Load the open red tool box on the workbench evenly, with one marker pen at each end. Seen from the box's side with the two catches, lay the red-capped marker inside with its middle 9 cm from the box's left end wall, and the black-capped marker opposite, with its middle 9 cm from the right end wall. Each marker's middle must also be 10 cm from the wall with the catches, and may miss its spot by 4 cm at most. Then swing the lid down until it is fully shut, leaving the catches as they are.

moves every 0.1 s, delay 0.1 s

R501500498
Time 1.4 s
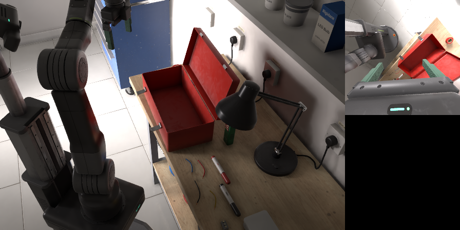C545 R453658501500600500541500591110e431625415

R505506495500496500500
R511515490499490501495
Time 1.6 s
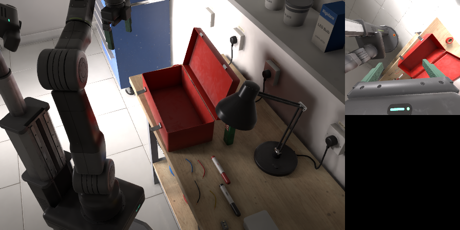C545 R453659501500600500541500591110e431625414

R517523486499485502500
R521528483499482502497
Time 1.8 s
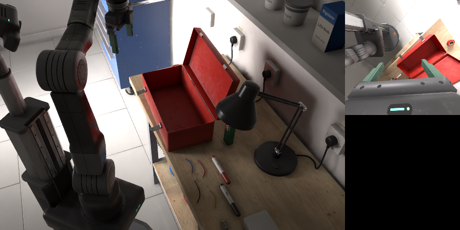C545 R456663498499600499532501595105e431625413

R523530482498481501500
R523530482498481501496
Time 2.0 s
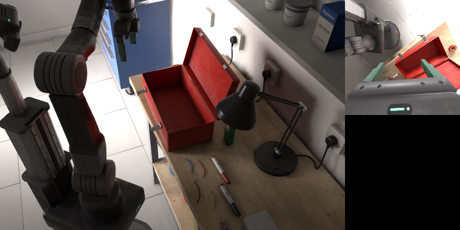C545 R461669495498600498519502598102e430625411

R523530482499481501500
R524530481499481502497
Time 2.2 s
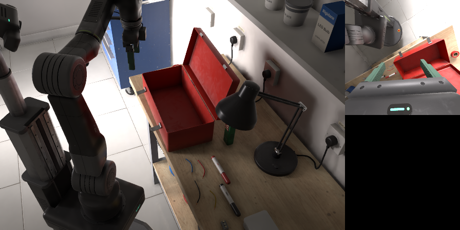C545 R465676491497600496505504600098e430625409

R524529481498481502500
R524529482498480501497
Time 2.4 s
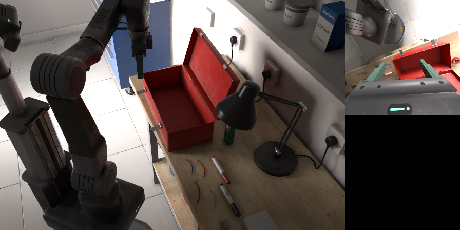C545 R471683487496600495491505599095e429625408

R524529482498480501500
R524529481498481501497
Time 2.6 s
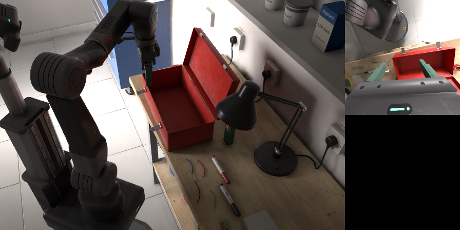C545 R476689483496600493476506597092e429625409

R524529482498481501500
R524529482499480501497
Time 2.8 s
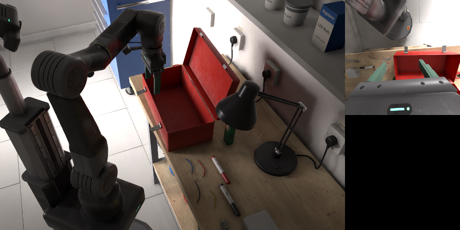C545 R481695480496600491462507592089e430625410

R524529482499480501500
R524529481498481501497
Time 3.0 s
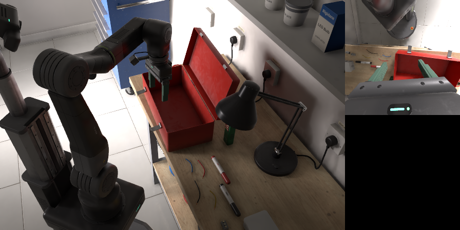C545 R486702476496599490449507586086e430625411

R524529481498481501500
R524529482498481501497
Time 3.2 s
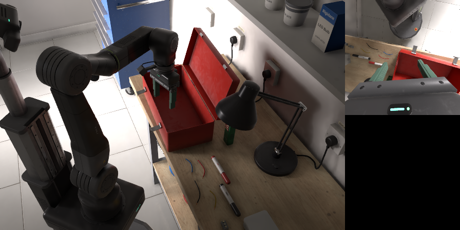C545 R491708472496599488437507578083e431625414

R524529483498480501500
R524529483498480501497
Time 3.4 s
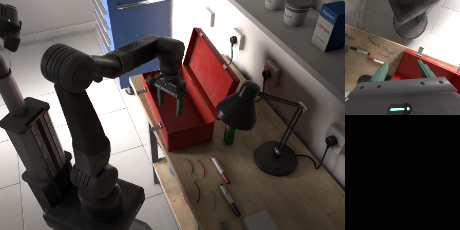C545 R496714468497599486427507568080e433625416

R524530483498481502500
R524531484498481502497
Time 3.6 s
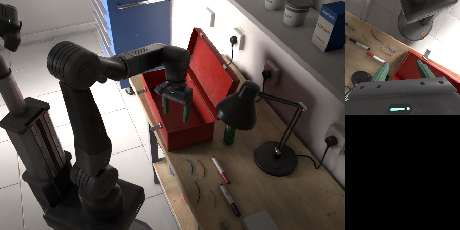C545 R501721465498599484417507556077e436626419

R524531485499480501500
R523531486499480501497
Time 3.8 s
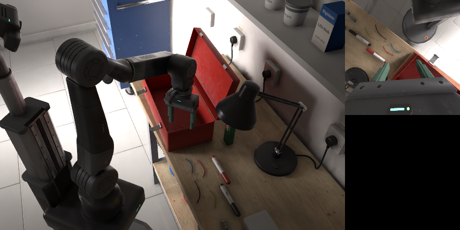C545 R506728461498598483410506544074e440626423

R523531486498481501500
R524531487498481501497
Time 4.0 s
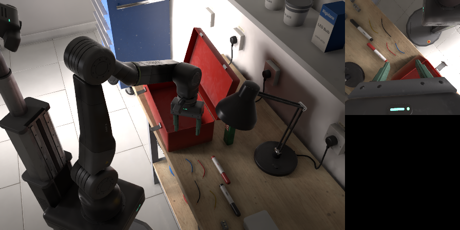C545 R511735458500598482405505530071e445627426

R525531487499481501500
R525530487499481501496
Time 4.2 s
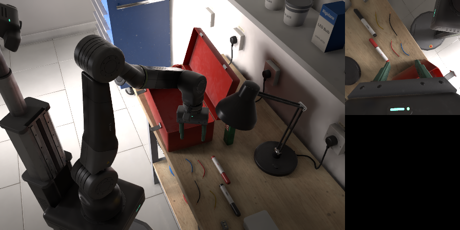C545 R517741456501598481401504516068e450628430

R527529487498480501500
R528527487498480501497
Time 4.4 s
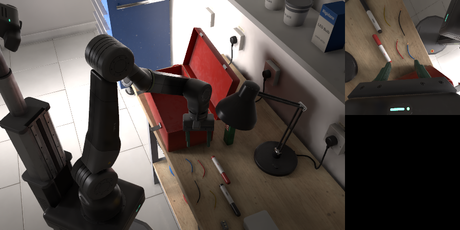C545 R522748453503598480400503502064e456630433

R529526486499481501500
R529524485499481501500
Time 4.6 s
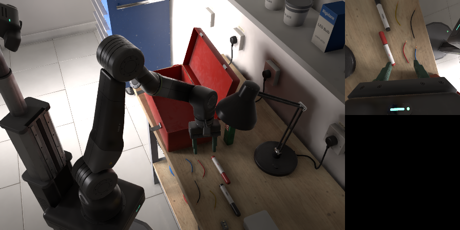C545 R528754450505598479401502487061e462633436

R528522485498483501500
R525518487499488500500
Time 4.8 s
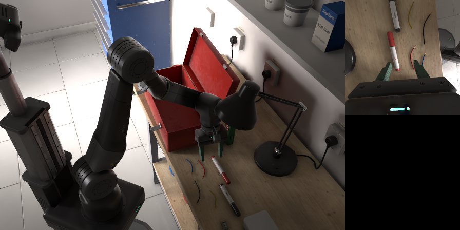C545 R535759447506598479404500473061e469635438

R517512491500493500500
hold
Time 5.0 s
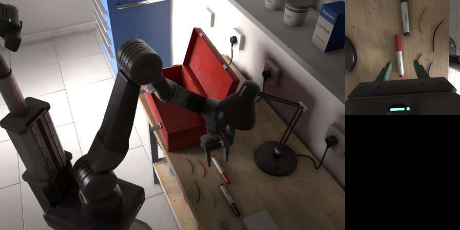C545 R540763444507598479406500466061e474638439

R500500499
hold
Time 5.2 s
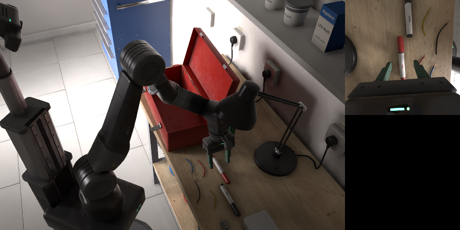C545 R541764444507598479407500465061e476639439

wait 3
R498499499
hold
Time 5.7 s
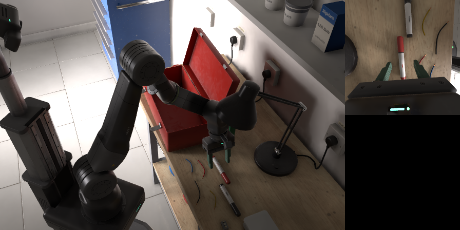C545 R541764444508598479406500465061e476639439

hold
R499500499500500500492
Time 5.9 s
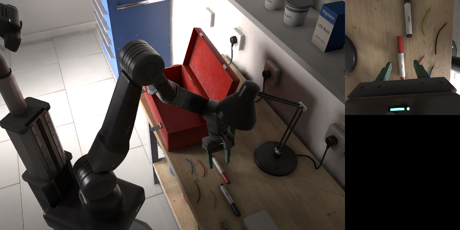C545 R540764444508598479406500465061e476639439

R501503497
R502507494500500500484
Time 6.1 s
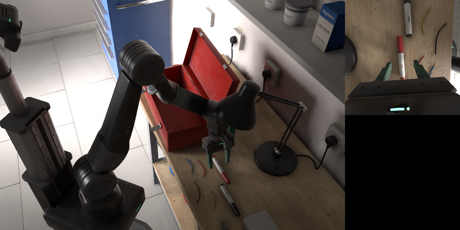C545 R540764444508598479406500465061e476639439

R503510494
R503511495500500499497
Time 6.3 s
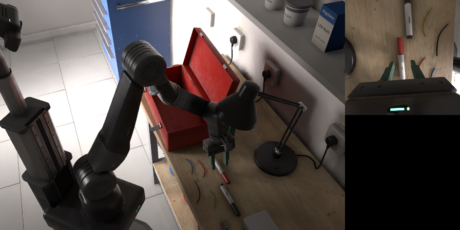C545 R541766443507598479406500465045e477639439

R502510496
R501509497500500500500
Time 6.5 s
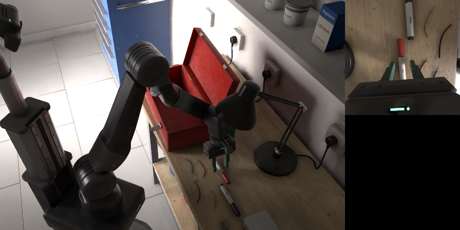C545 R542768442508597479406500465042e479641439

R500505499
hold
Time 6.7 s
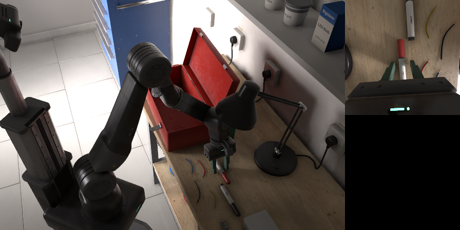C545 R542770441508597479406500465042e481642440

hold
R499499499500500500460
R499500499500500500460
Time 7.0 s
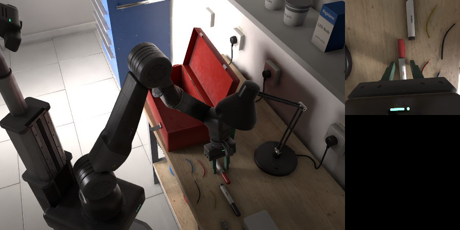C545 R542770441508597479406500465042e481642440

R499500499500500500460
R499499500500500500470
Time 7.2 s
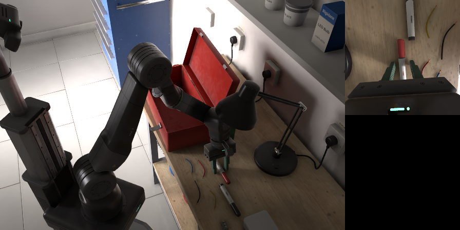C545 R542770441508597479406500465030e481642440

R499499500
hold
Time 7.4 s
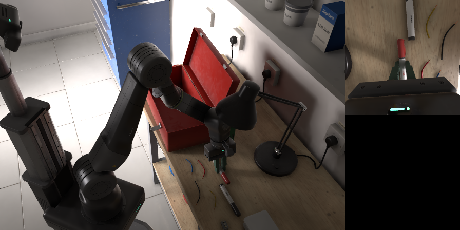C545 R542770441508597479406500465016e481642440

R498498499
R494489500
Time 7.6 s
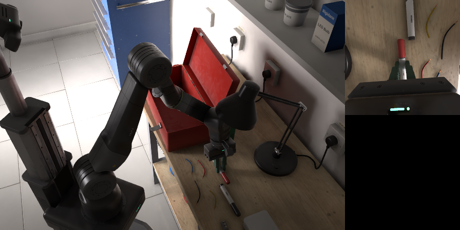C545 R542770441508597479406500465016e481642440

R488480501
R480478503
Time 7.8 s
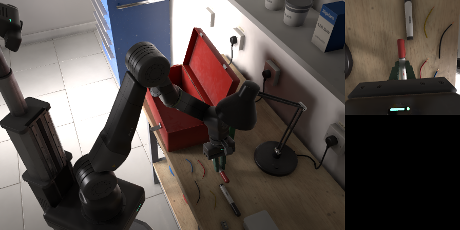C545 R541767442508597479406500465016e480641440

R476482503
R483489502500501500500
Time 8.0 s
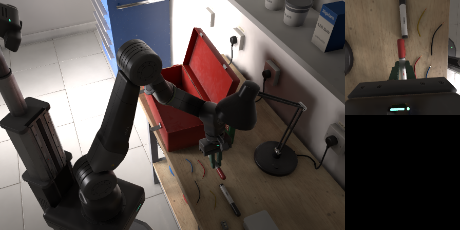C545 R536763443508597479406500465016e474638438

hold
hold
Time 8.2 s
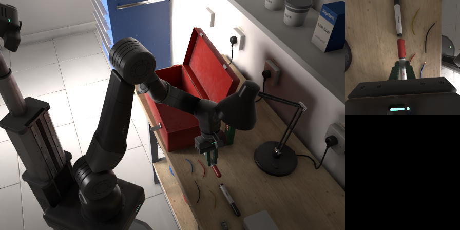C545 R533761443508597479406500465016e470636437

hold
hold
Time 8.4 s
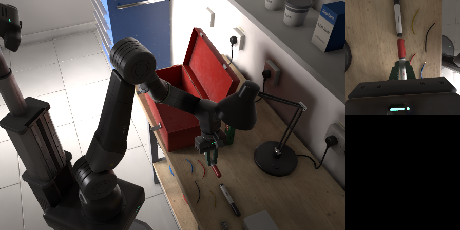C545 R534761443508597479406500465016e470636437

hold
R490489500
R480478502
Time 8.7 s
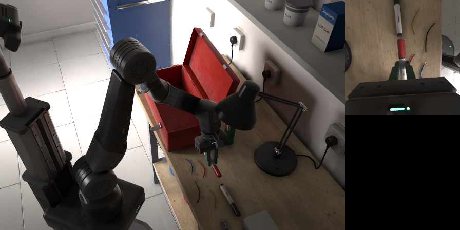C545 R533761443507597479406500466016e470636437

R471467504
R469461506
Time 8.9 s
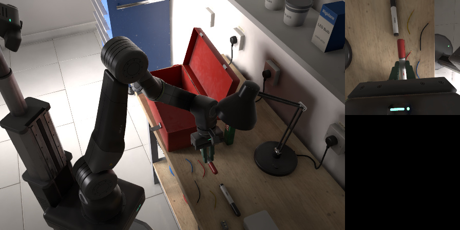C545 R528755444508597479406500466016e465633435

R472456509500501500500
R476456514
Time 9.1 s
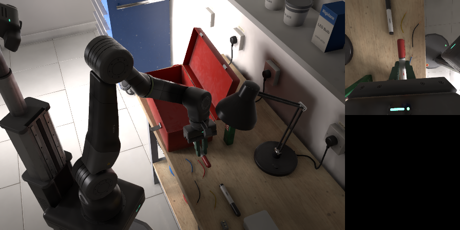C545 R522746446508597479406501466016e456630431

R481460525
R484468535
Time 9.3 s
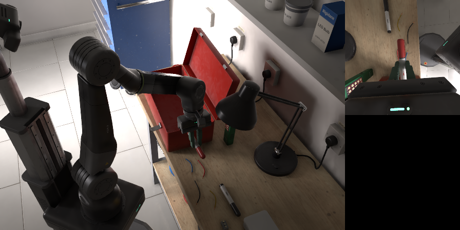C545 R517737449508597479406501466016e448627426

R485480544500501501500
R486491549
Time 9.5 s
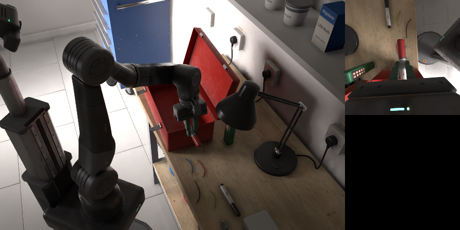C545 R514731458508597479406501466016e444627425

R486499551
R486503551
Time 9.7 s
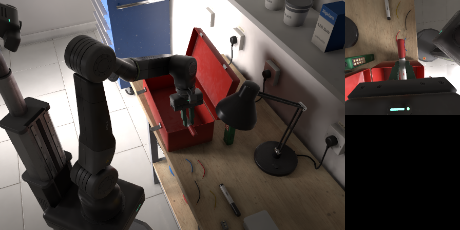C545 R511730469508597478406500467016e445627429

R487507550501501500500
R487510550
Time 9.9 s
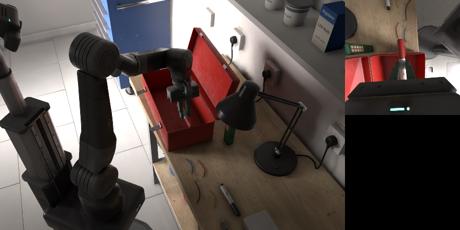C545 R508731480508597478406500467016e446629434

R487513550
R487514549
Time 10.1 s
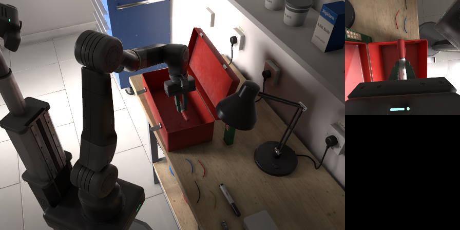C545 R506733491507597478405500468016e448630441

R487516548500501500500
R487517547
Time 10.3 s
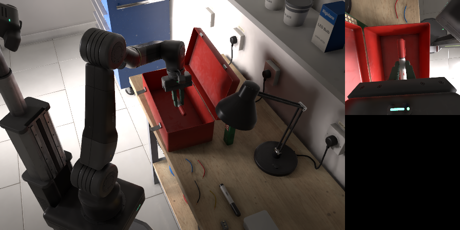C545 R503736502507597478405500468016e449633448

R488518547
R488518547
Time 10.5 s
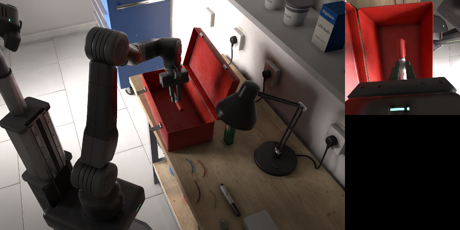C545 R500740512507597478405500469016e450637457

R487519547501501500500
R487520546
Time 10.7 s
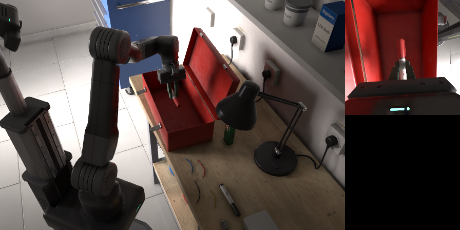C545 R498744522507597478405500469016e451641465

R488523545
R489526542
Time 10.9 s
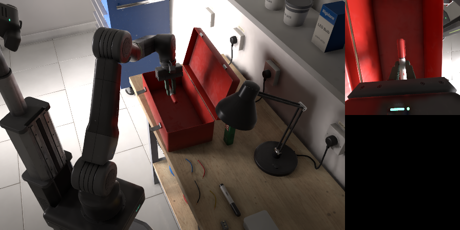C545 R495749533507597478405500470016e451646473

R491531532
R494533521
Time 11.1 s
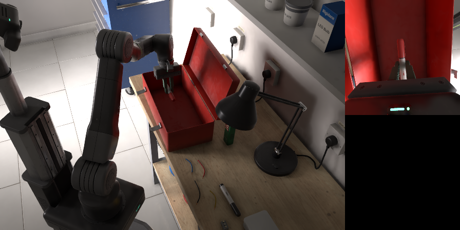C545 R493755542507597478405500470016e451652481

R498529510
R499521503
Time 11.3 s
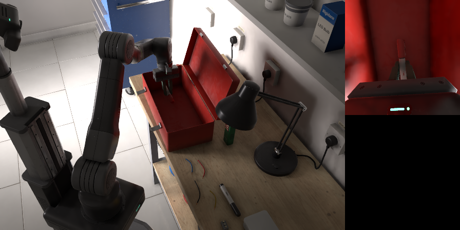C545 R492762546507597478405500470016e451657486

R500514499
R500509498501500500529
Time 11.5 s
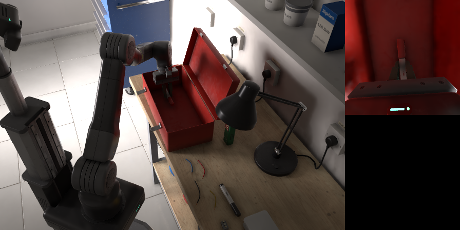C545 R492766546507597478405500470016e452660489

R501506499
R501504499
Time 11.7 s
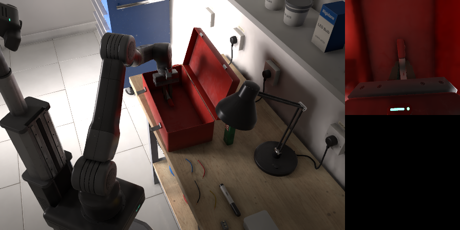C545 R492768546507597479405501470016e452660489

hold
R500500498
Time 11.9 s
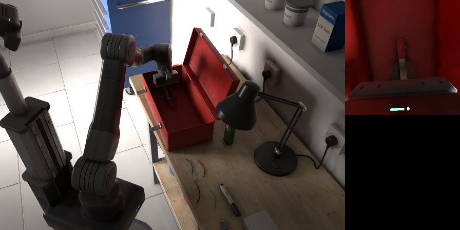C545 R492769546507597479405501470028e452661490

hold
hold
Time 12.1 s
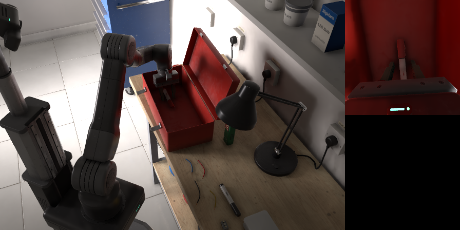C545 R492769546507597479405501470045e452661490

R500499499
hold
hold
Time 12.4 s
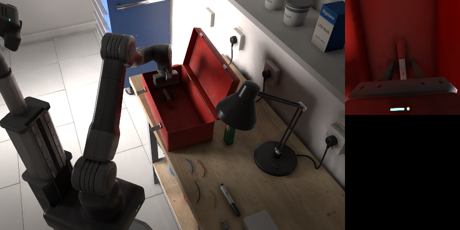C545 R492769546507597479405501470045e452661489

hold
hold
R502499498
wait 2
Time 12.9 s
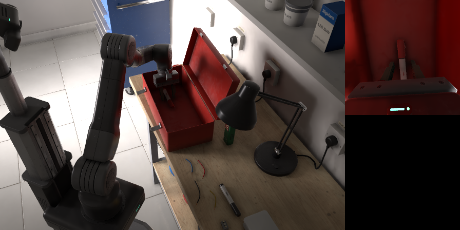C545 R492769546507597479405501470045e452661489

R500500499
hold
R500498499
R501487496
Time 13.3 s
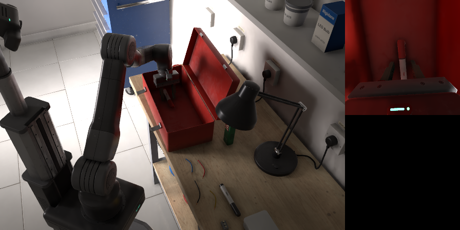C545 R492769546507597479405501470045e452661489

R502475492
R506467481499500500500
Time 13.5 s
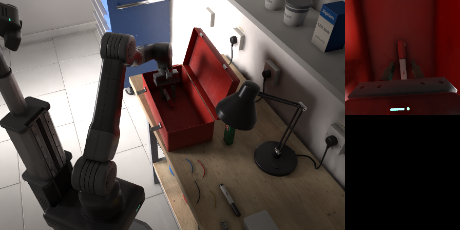C545 R493766545507597479405501470045e452660488

R510465470499500500503
R514467460499500500500
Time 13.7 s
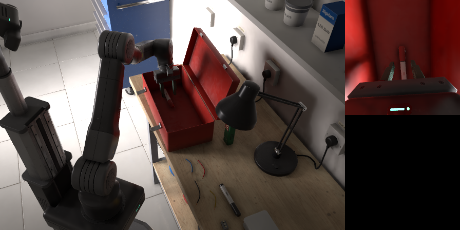C545 R494759540507597478405500470045e452656484

R515472455498500500500
R516476453497499499500
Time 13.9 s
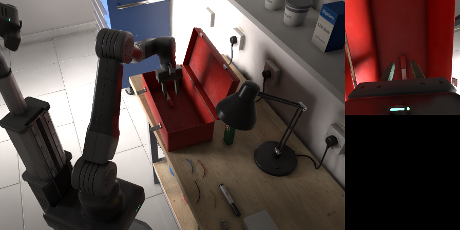C545 R497752531507597478405500470045e452650477

R516477452497499499500
R516478451
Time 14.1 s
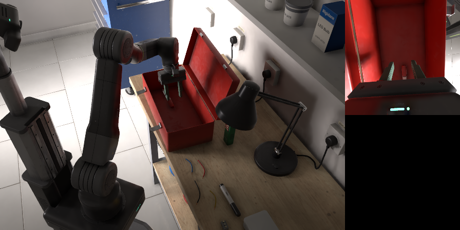C545 R500747522508597476405500469048e452645470

R516479451498500499500
R516480451497499499500
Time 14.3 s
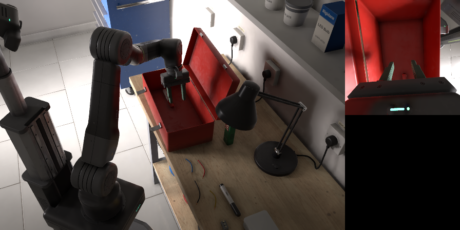C545 R503742511508596475405500469048e452640463

R516482451497499499504
R516484450497499499500
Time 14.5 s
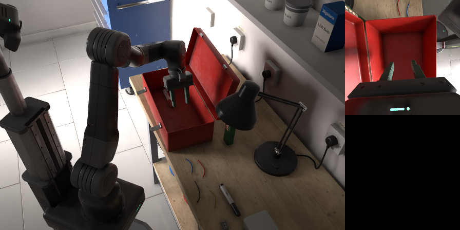C545 R506738501509596473405500468048e452637455

R516486449498500499505
R517491448498500499500
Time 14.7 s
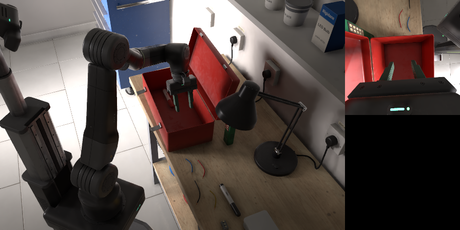C545 R510735490510595472405500468052e451634449

R517496448497499499500
R517503449497499499500
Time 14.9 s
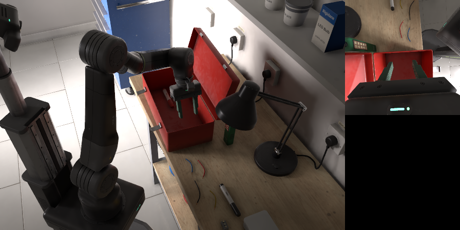C545 R513734479510595470405500467053e450631442

R517509450
R517517452498499499500
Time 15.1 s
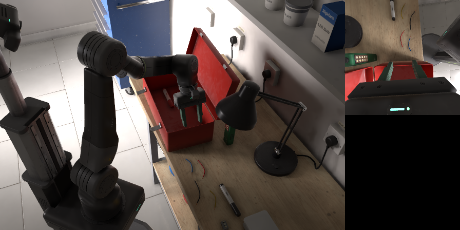C545 R517735468511594469406500467053e450630438

R517522454497499499503
R517527456497499499500
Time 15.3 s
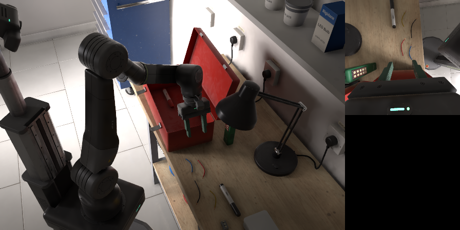C545 R520739458512594468406500466053e452630435

R518529458498500499505
R519528458498500498500
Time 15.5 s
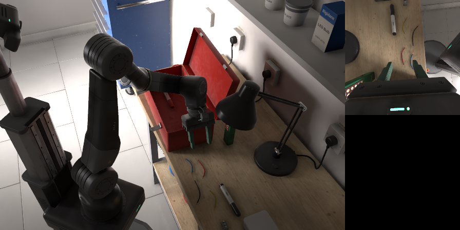C545 R524745449512593466406500466058e455630435

R521527458497499498500
R523525458
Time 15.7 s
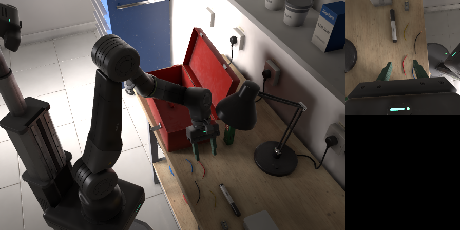C545 R528751440513593464406500466058e459632435

R526522458498499499500
R527518458498499499500
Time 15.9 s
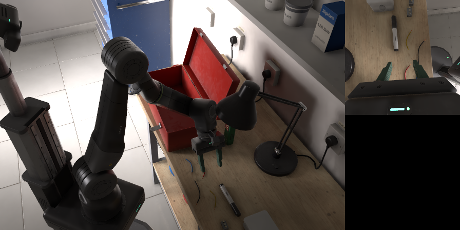C545 R533756431513592463406500465058e465633434

R526516460498499499503
R523512467
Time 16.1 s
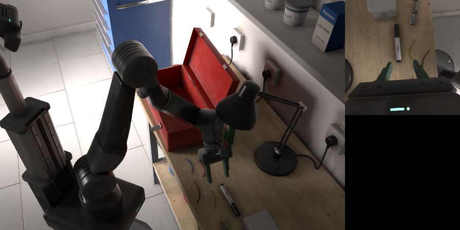C545 R539760422514591462407499464058e472635433

R518508475499500499500
R510504487499500499500
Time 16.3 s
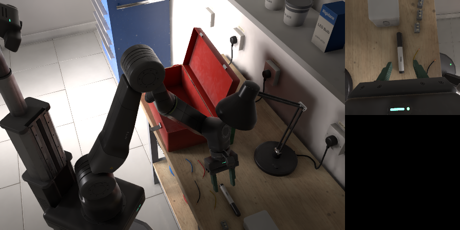C545 R543762415514591462407499464061e477637431

hold
hold
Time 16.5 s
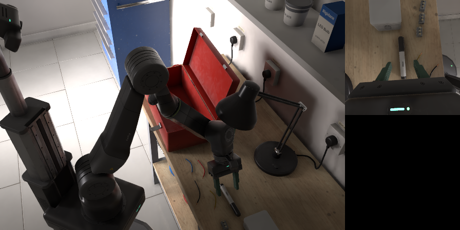C545 R545763413515591461407499464061e479638430

hold
R499499499
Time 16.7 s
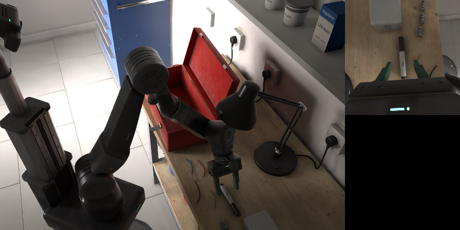C545 R545763413515591461407500464061e480639430

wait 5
R498500500
hold
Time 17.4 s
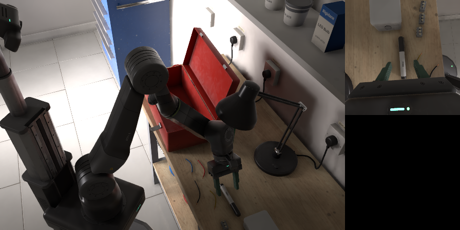C545 R545763413515591461407500464061e479638430

hold
hold
R501503495500500500492
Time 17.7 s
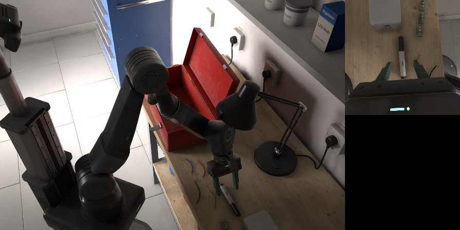C545 R545763413515591461407500464061e479638430

R502507491500500500485
R503509490
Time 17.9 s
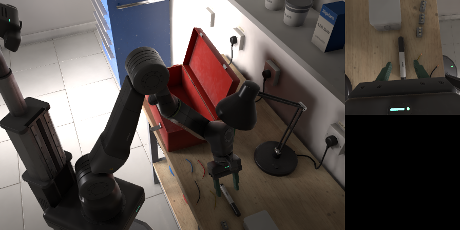C545 R545764412515591461407500464061e480639430

R503510491500500499481
R502511493
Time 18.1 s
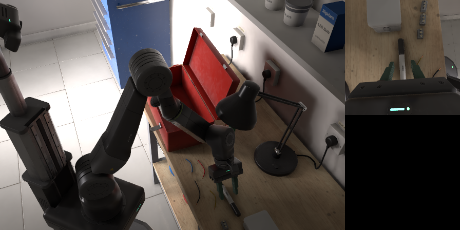C545 R546766410515591461407500464042e482640429

R501510495
R500505497
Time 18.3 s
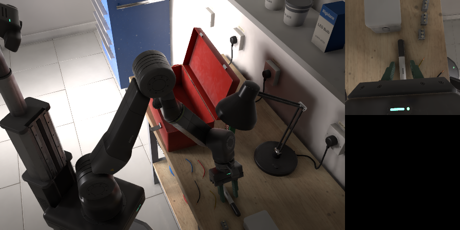C545 R547769409515591461407500464042e484641429

hold
R499500500
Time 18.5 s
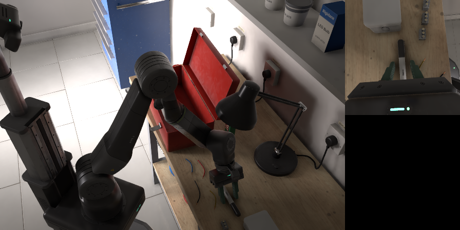C545 R547770408515591461407500464042e486642429

R499500500500500500460
R499499500500500500460
R499499499500500500460
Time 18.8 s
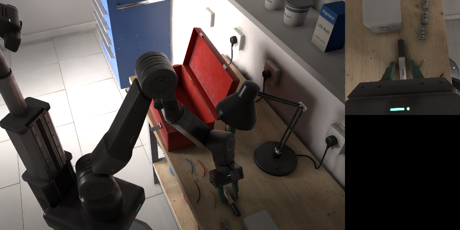C545 R547770408515591461407500464042e486642429

hold
R499500499500500500466
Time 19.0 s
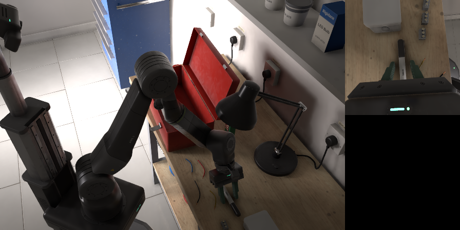C545 R547770408515591461407500464034e486642429

hold
R499498500
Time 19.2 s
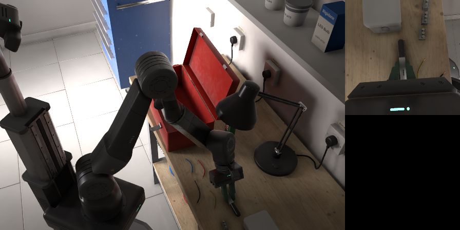C545 R547770408515591461407500464016e486642429

R498492502
R495485504
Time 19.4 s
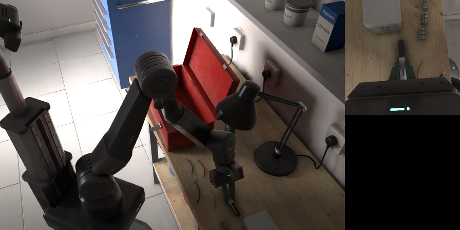C545 R547769409515591460407500464016e486642429

R489482508
R485483512
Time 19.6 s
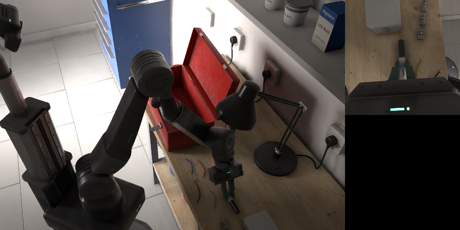C545 R546766410515591461407500464016e483640429

R484486514500501500500
R486490513
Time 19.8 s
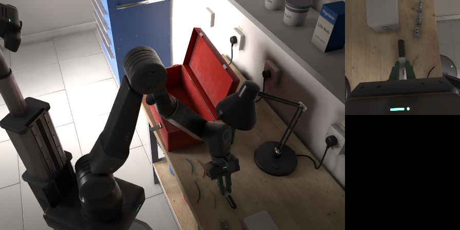C545 R542763413515591460407500464016e479638429

R491494508
hold
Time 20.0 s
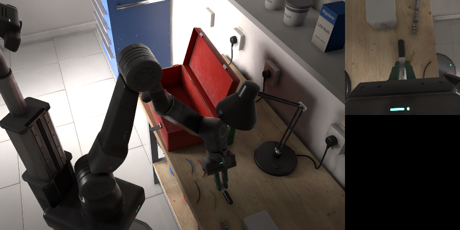C545 R540761416515591460406500465016e475636430

hold
hold
hold
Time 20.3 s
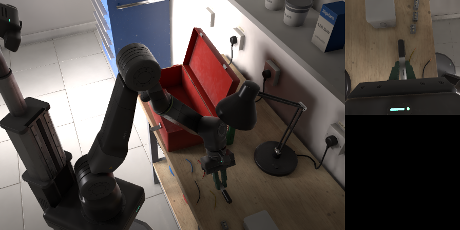C545 R539761416515591460406500465016e474636430

R490493510
R481485521
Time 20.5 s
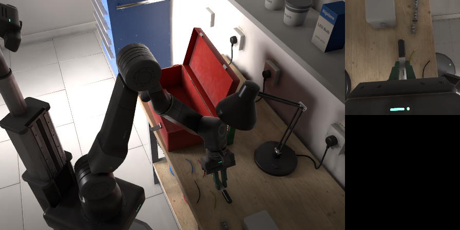C545 R539760416515591460406500465016e474636430

R473478531
R470474535500501500500
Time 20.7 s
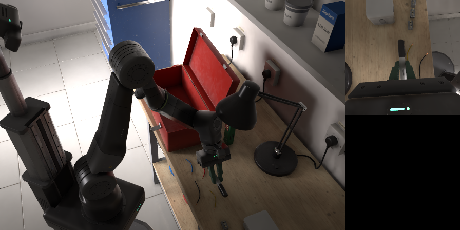C545 R535757422515590460406500465016e470634431

R472470537
R475468538501501501500
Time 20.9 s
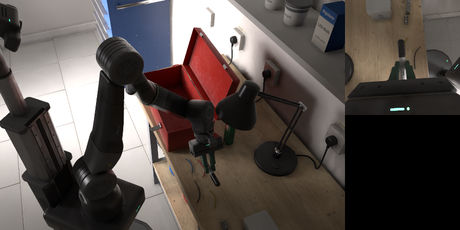C545 R528751430515590460406501465016e462632432

R478466540501501501500
R481466541
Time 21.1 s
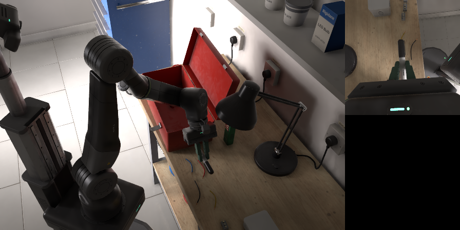C545 R523744438515591460406500466016e455630431

R483469543500501501500
R484473546
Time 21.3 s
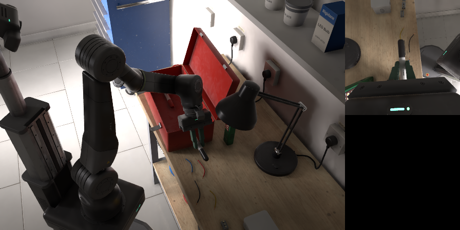C545 R520737448515591460406500466016e450629431

R484479549500501500500
R484486551500501500500
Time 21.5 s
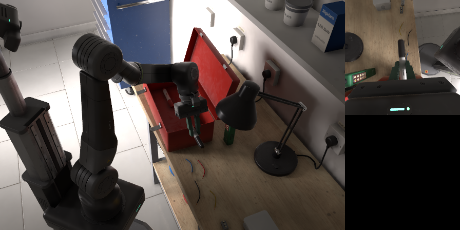C545 R516731458514591460406500467016e448629432

R484494553
R485501554501501501500
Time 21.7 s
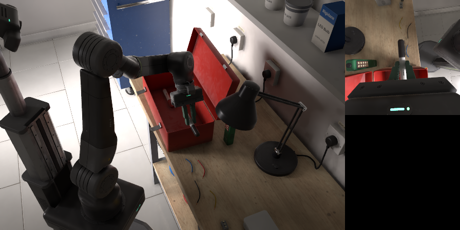C545 R513729469514590460405500467016e448629436

R486509553501501500500
R486516550501501500500
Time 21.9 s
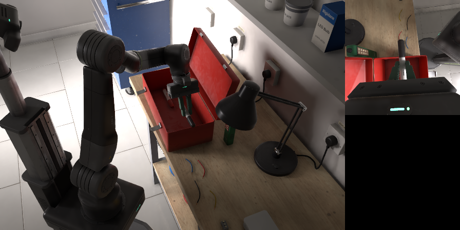C545 R510730481513591460405500468016e449631442

R488525543500501500500
R492533533
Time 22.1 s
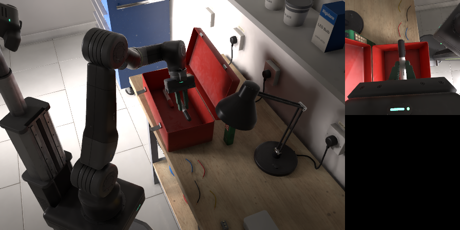C545 R507734492513590460405500469016e450634450

R499541514
R504546497501501500500
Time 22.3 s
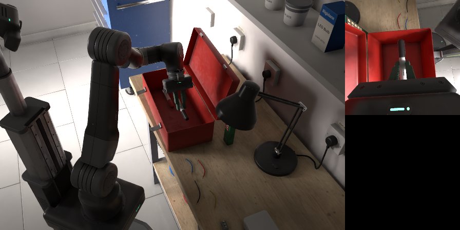C545 R506741498513590459405500469016e452638458

R506548489
R505546489
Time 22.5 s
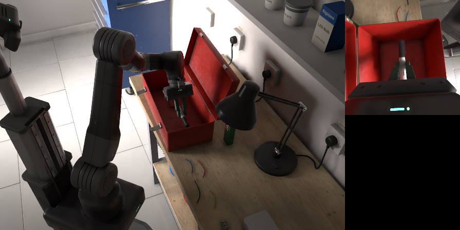C545 R507752496513590459405500470016e454641462

R503536493
R501524497
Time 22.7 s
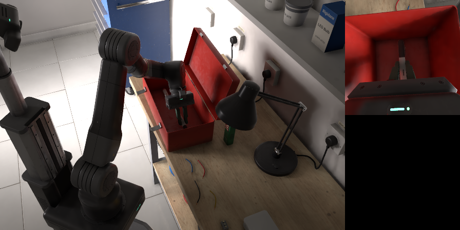C545 R508761494513590459405500470016e457644466

R500515499
R500510499500500500529
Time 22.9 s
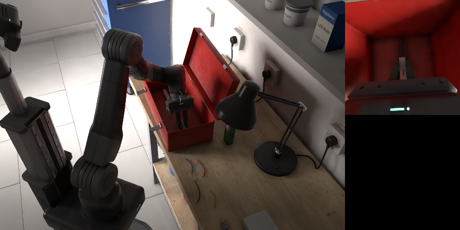C545 R508766494513590459405500470016e459646469

R500506499
R500504499
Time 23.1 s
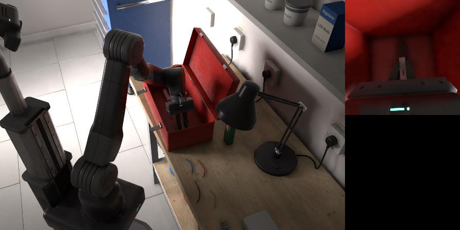C545 R508768494513590459405500470016e460647470

hold
hold
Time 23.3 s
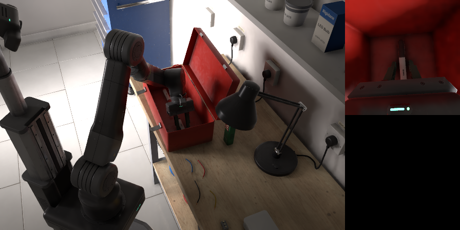C545 R508769494513590459405500470044e460647471

hold
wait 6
R501487499
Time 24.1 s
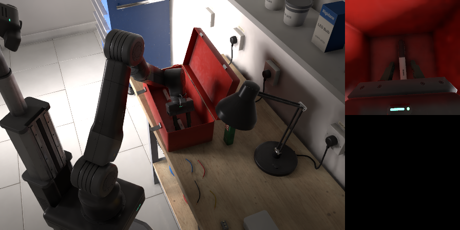C545 R508769494513590459405500470045e460648471

R501473502
R501461507
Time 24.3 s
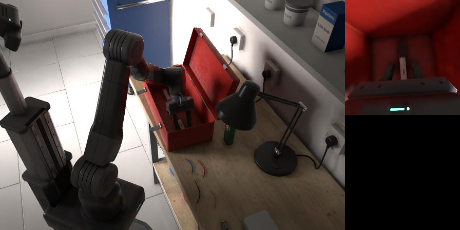C545 R509765494513590459405500470045e460647470

R502455513501500500500
R503452520504499498500
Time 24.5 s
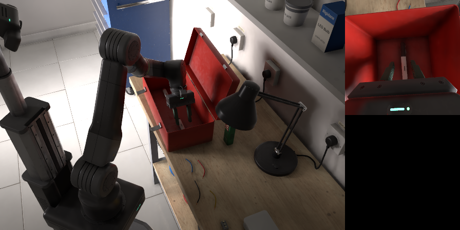C545 R509756497513591460405500470045e458644467

R504452524507498496503
R505453527509498495500
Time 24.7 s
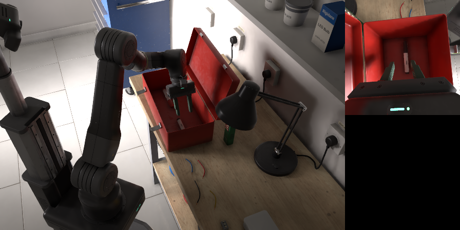C545 R510746502515592463405503469045e455641463

R506454528510499495504
R506455529510499494500
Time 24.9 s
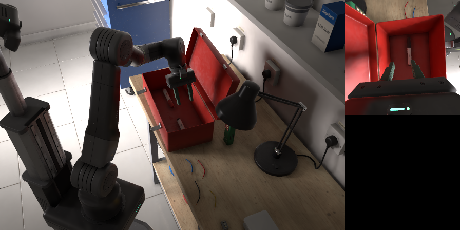C545 R511736508519593470406509468045e453639460

R506455529509498494500
R506454530509498495500
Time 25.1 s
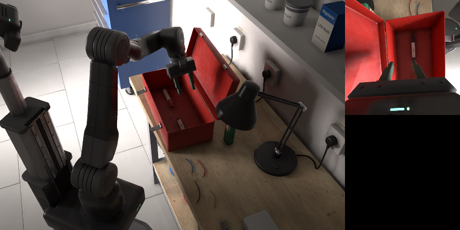C545 R512726514524594477406516468049e451637457

R507455530509498495503
R508456530510498494500
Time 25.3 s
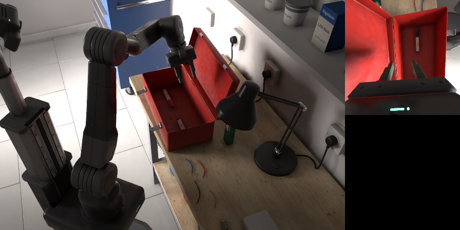C545 R514717521527595483408521468052e450636456

R508456531510498494500
R510457533509498495500
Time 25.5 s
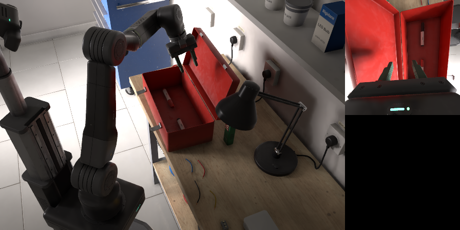C545 R516707527532594490409528469052e449636456

R512460536509498495503
R515468540510498495500
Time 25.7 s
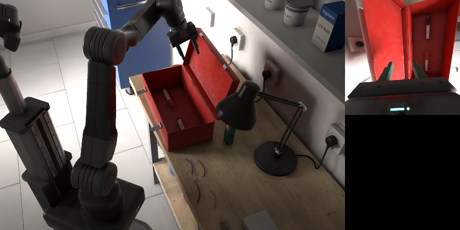C545 R518698535535593497411533469055e449637458

R518475543510498494500
R522489545509499494500
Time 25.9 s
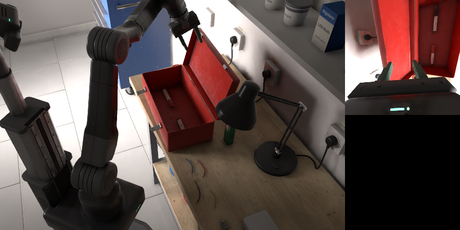C545 R521692544539592504412538471055e450639461

R522502544509499495500
R520513532506499497500
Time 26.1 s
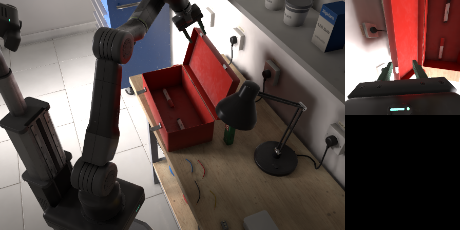C545 R526690554543590510414544473055e453643468

R515516517503499498500
R508511506
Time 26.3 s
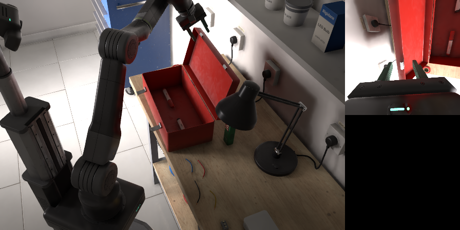C545 R530693560544589513415546473055e455648473

hold
hold
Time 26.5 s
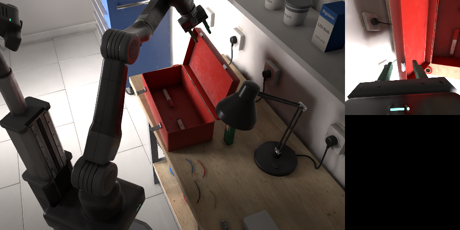C545 R531695561545588514416547473055e457649475

hold
hold
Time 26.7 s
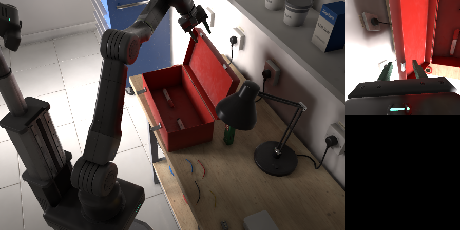C545 R531695561545588514416547473055e456649475

R505509500
R508518501
R503519500
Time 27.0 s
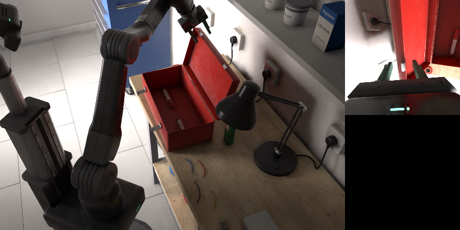C545 R532696561545588514416547473055e457649475

R495512497
R486501494501500498500
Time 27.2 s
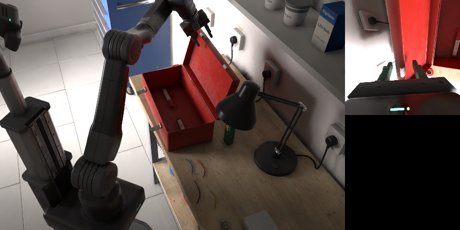C545 R533700562545588514416547473055e458650476

R481494492502500496500
R474492490502500496500
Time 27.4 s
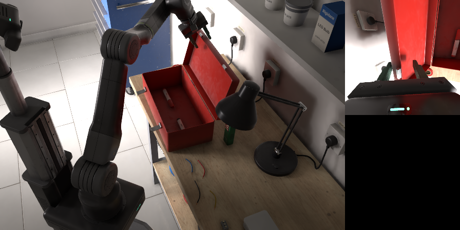C545 R531702561546588514416548474056e456648474

R469491488501500495500
R466492487501500494500
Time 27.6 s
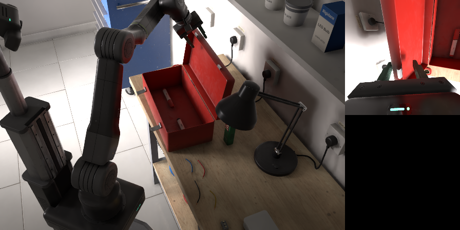C545 R526700559549586516418552475056e452644470

R464493487502500494500
R464493487503500494500
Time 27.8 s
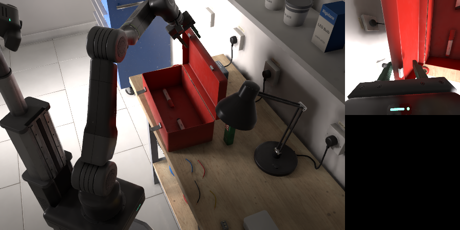C545 R519698557553583516421556475055e447641465

R465495487502500493500
R465499487502500492500
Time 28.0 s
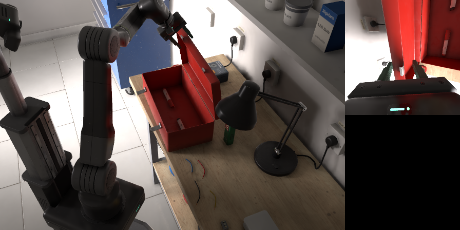C545 R511697555557580518423560476055e443637460

R464504487503500492500
R463512487503500493500
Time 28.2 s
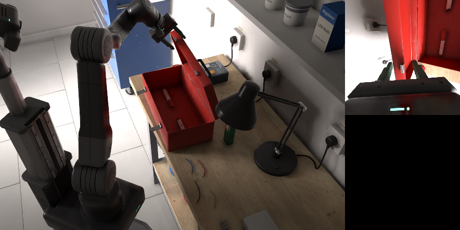C545 R503697552562576519427565477055e439635456

R463520486502500493500
R466527487502500493500
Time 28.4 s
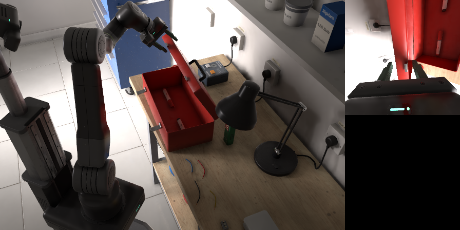C545 R495699550566572521431569479055e435633452

R469530488502500493500
R474533490502500494500
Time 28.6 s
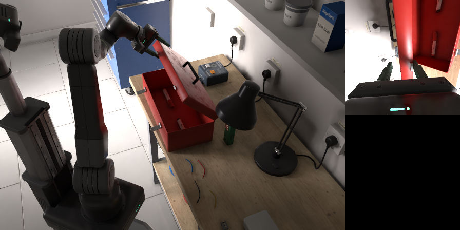C545 R487704547570568522435573480055e432632451

R479535491502500495500
R484534493502500496500
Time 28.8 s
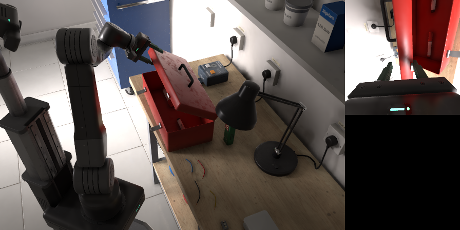C545 R481712546573564523439577481055e430633452

R487531494501500497500
R490527495501500497500
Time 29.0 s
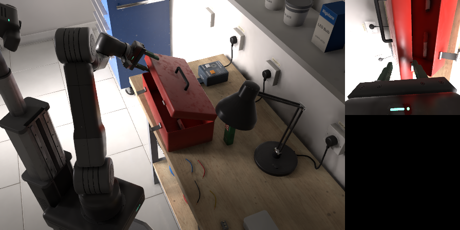C545 R477719544576561524442579482055e429634454

R492523495501500497500
R495518496
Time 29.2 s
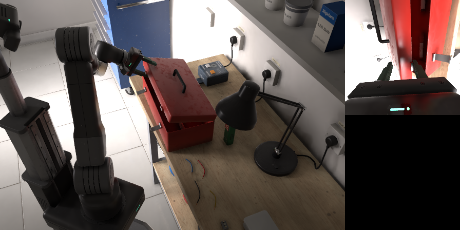C545 R475725544577559524444581482055e428635458

R497514497
R496510497500500500500
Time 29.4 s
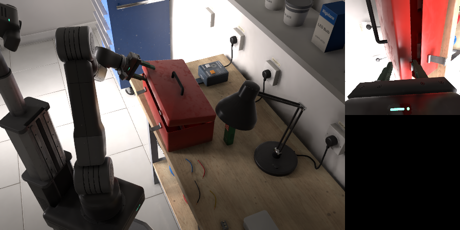C545 R474730543578558524445582483055e427636460

R495508497
R496505497
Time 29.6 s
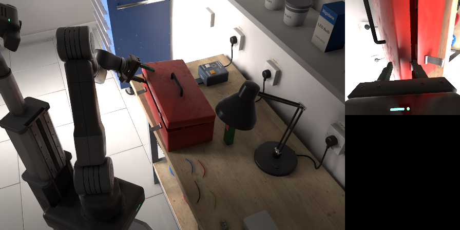C545 R473732543578558524445582483055e427637462

R498504497
R499503498
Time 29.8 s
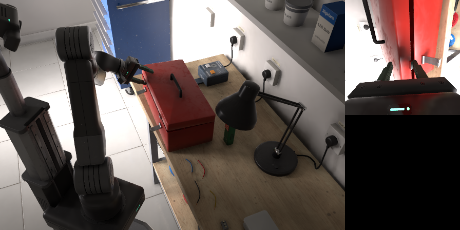C545 R472734543578557524445582483055e426638462

R500502498
R500501499
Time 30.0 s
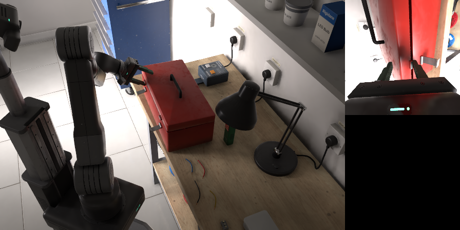C545 R471735542578558524445582483055e426638463

R500501499
hold
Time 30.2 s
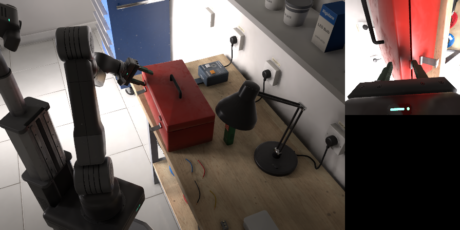C545 R471735542578558524445582483055e426638463

R500501498
R501501498
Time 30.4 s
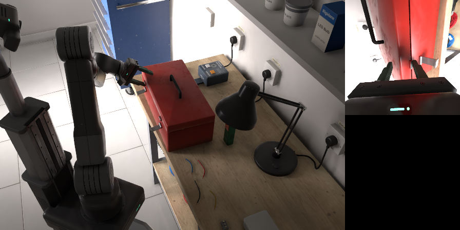C545 R471736542578558524445582483055e426638463

R501501499
R501501499
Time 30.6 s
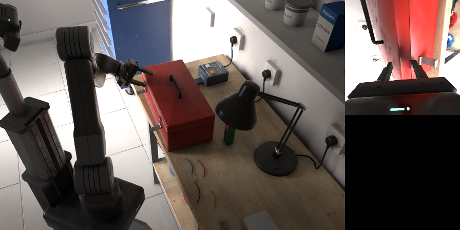C545 R471736542578558524445582483056e426638464

R499501498
R494501496
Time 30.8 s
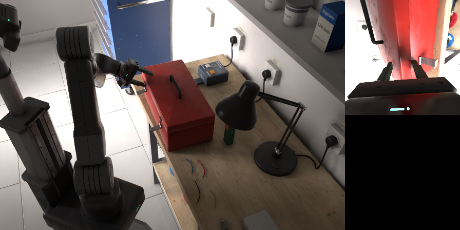C545 R471736542578558524445582483055e426638464

R489501495
R492501496
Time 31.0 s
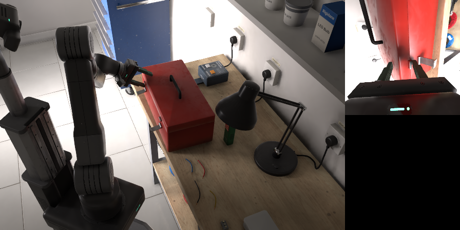C545 R470737542578558524445582483055e425638464

hold
hold
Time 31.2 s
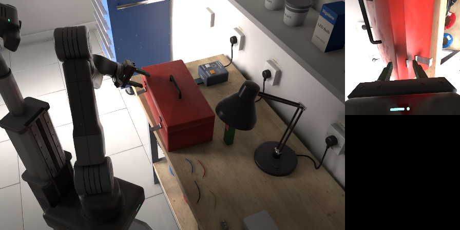C545 R468737541578557524445582483055e424638464

hold
R493492496
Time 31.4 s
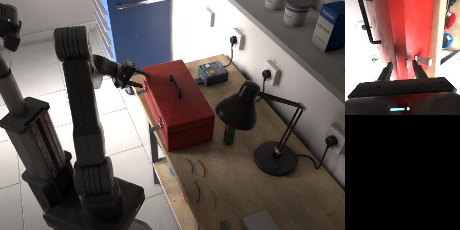C545 R468737541578558524445582483055e424638464

R487484494500500500518
R485473493
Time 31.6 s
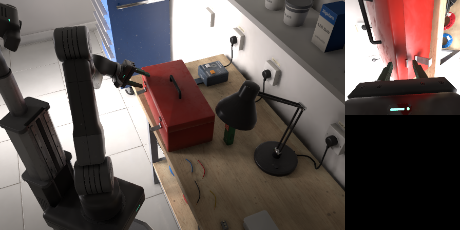C545 R467736541578558524445582483055e424638463

R488465495500500500540
R492460496500500500540
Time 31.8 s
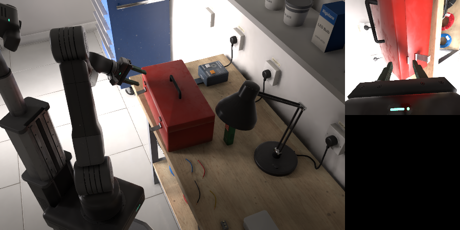C545 R463731540578558524445582483055e423636459

R496460497500500500540
R498460498501500500535
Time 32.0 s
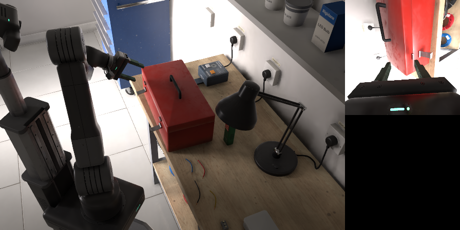C545 R461723539578558524445582483075e423634453

R499462498
R500469498
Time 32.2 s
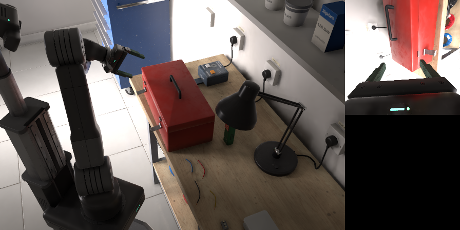C545 R461714539578558525445582483095e423632448

R501479499
R501489499
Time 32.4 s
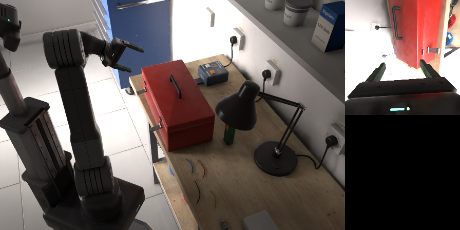C545 R460707539578558525445582483096e424630445

hold
hold
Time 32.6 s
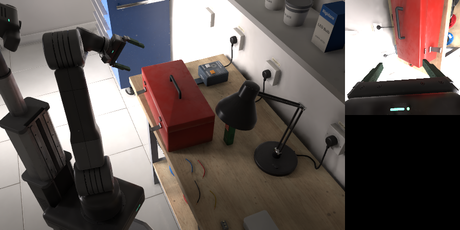C545 R460705539578558525445582483110e424630444

hold
hold
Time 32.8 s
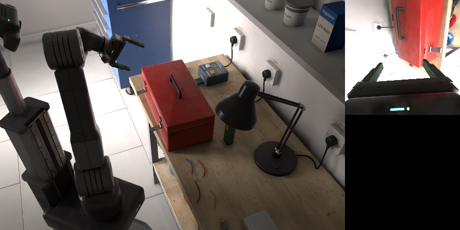C545 R460705539578557525445582483110e424630444

hold
hold
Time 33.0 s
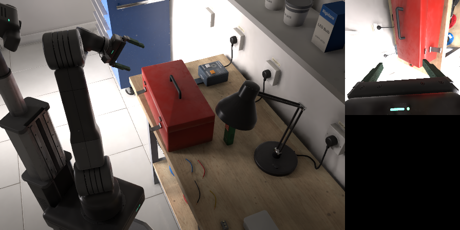C545 R461705539578557525445582483110e424630444

hold
hold
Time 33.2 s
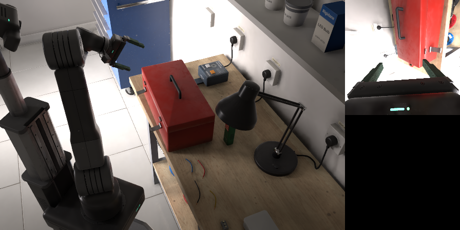C545 R461705539578557525445582483110e424630444

R501499498
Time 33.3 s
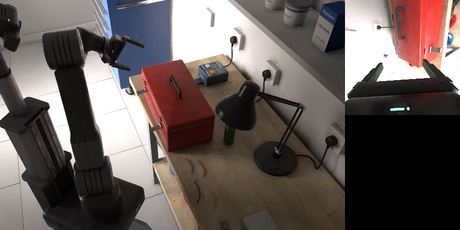C545 R461705539578557525445582483110e424630444

hold
hold
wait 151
done
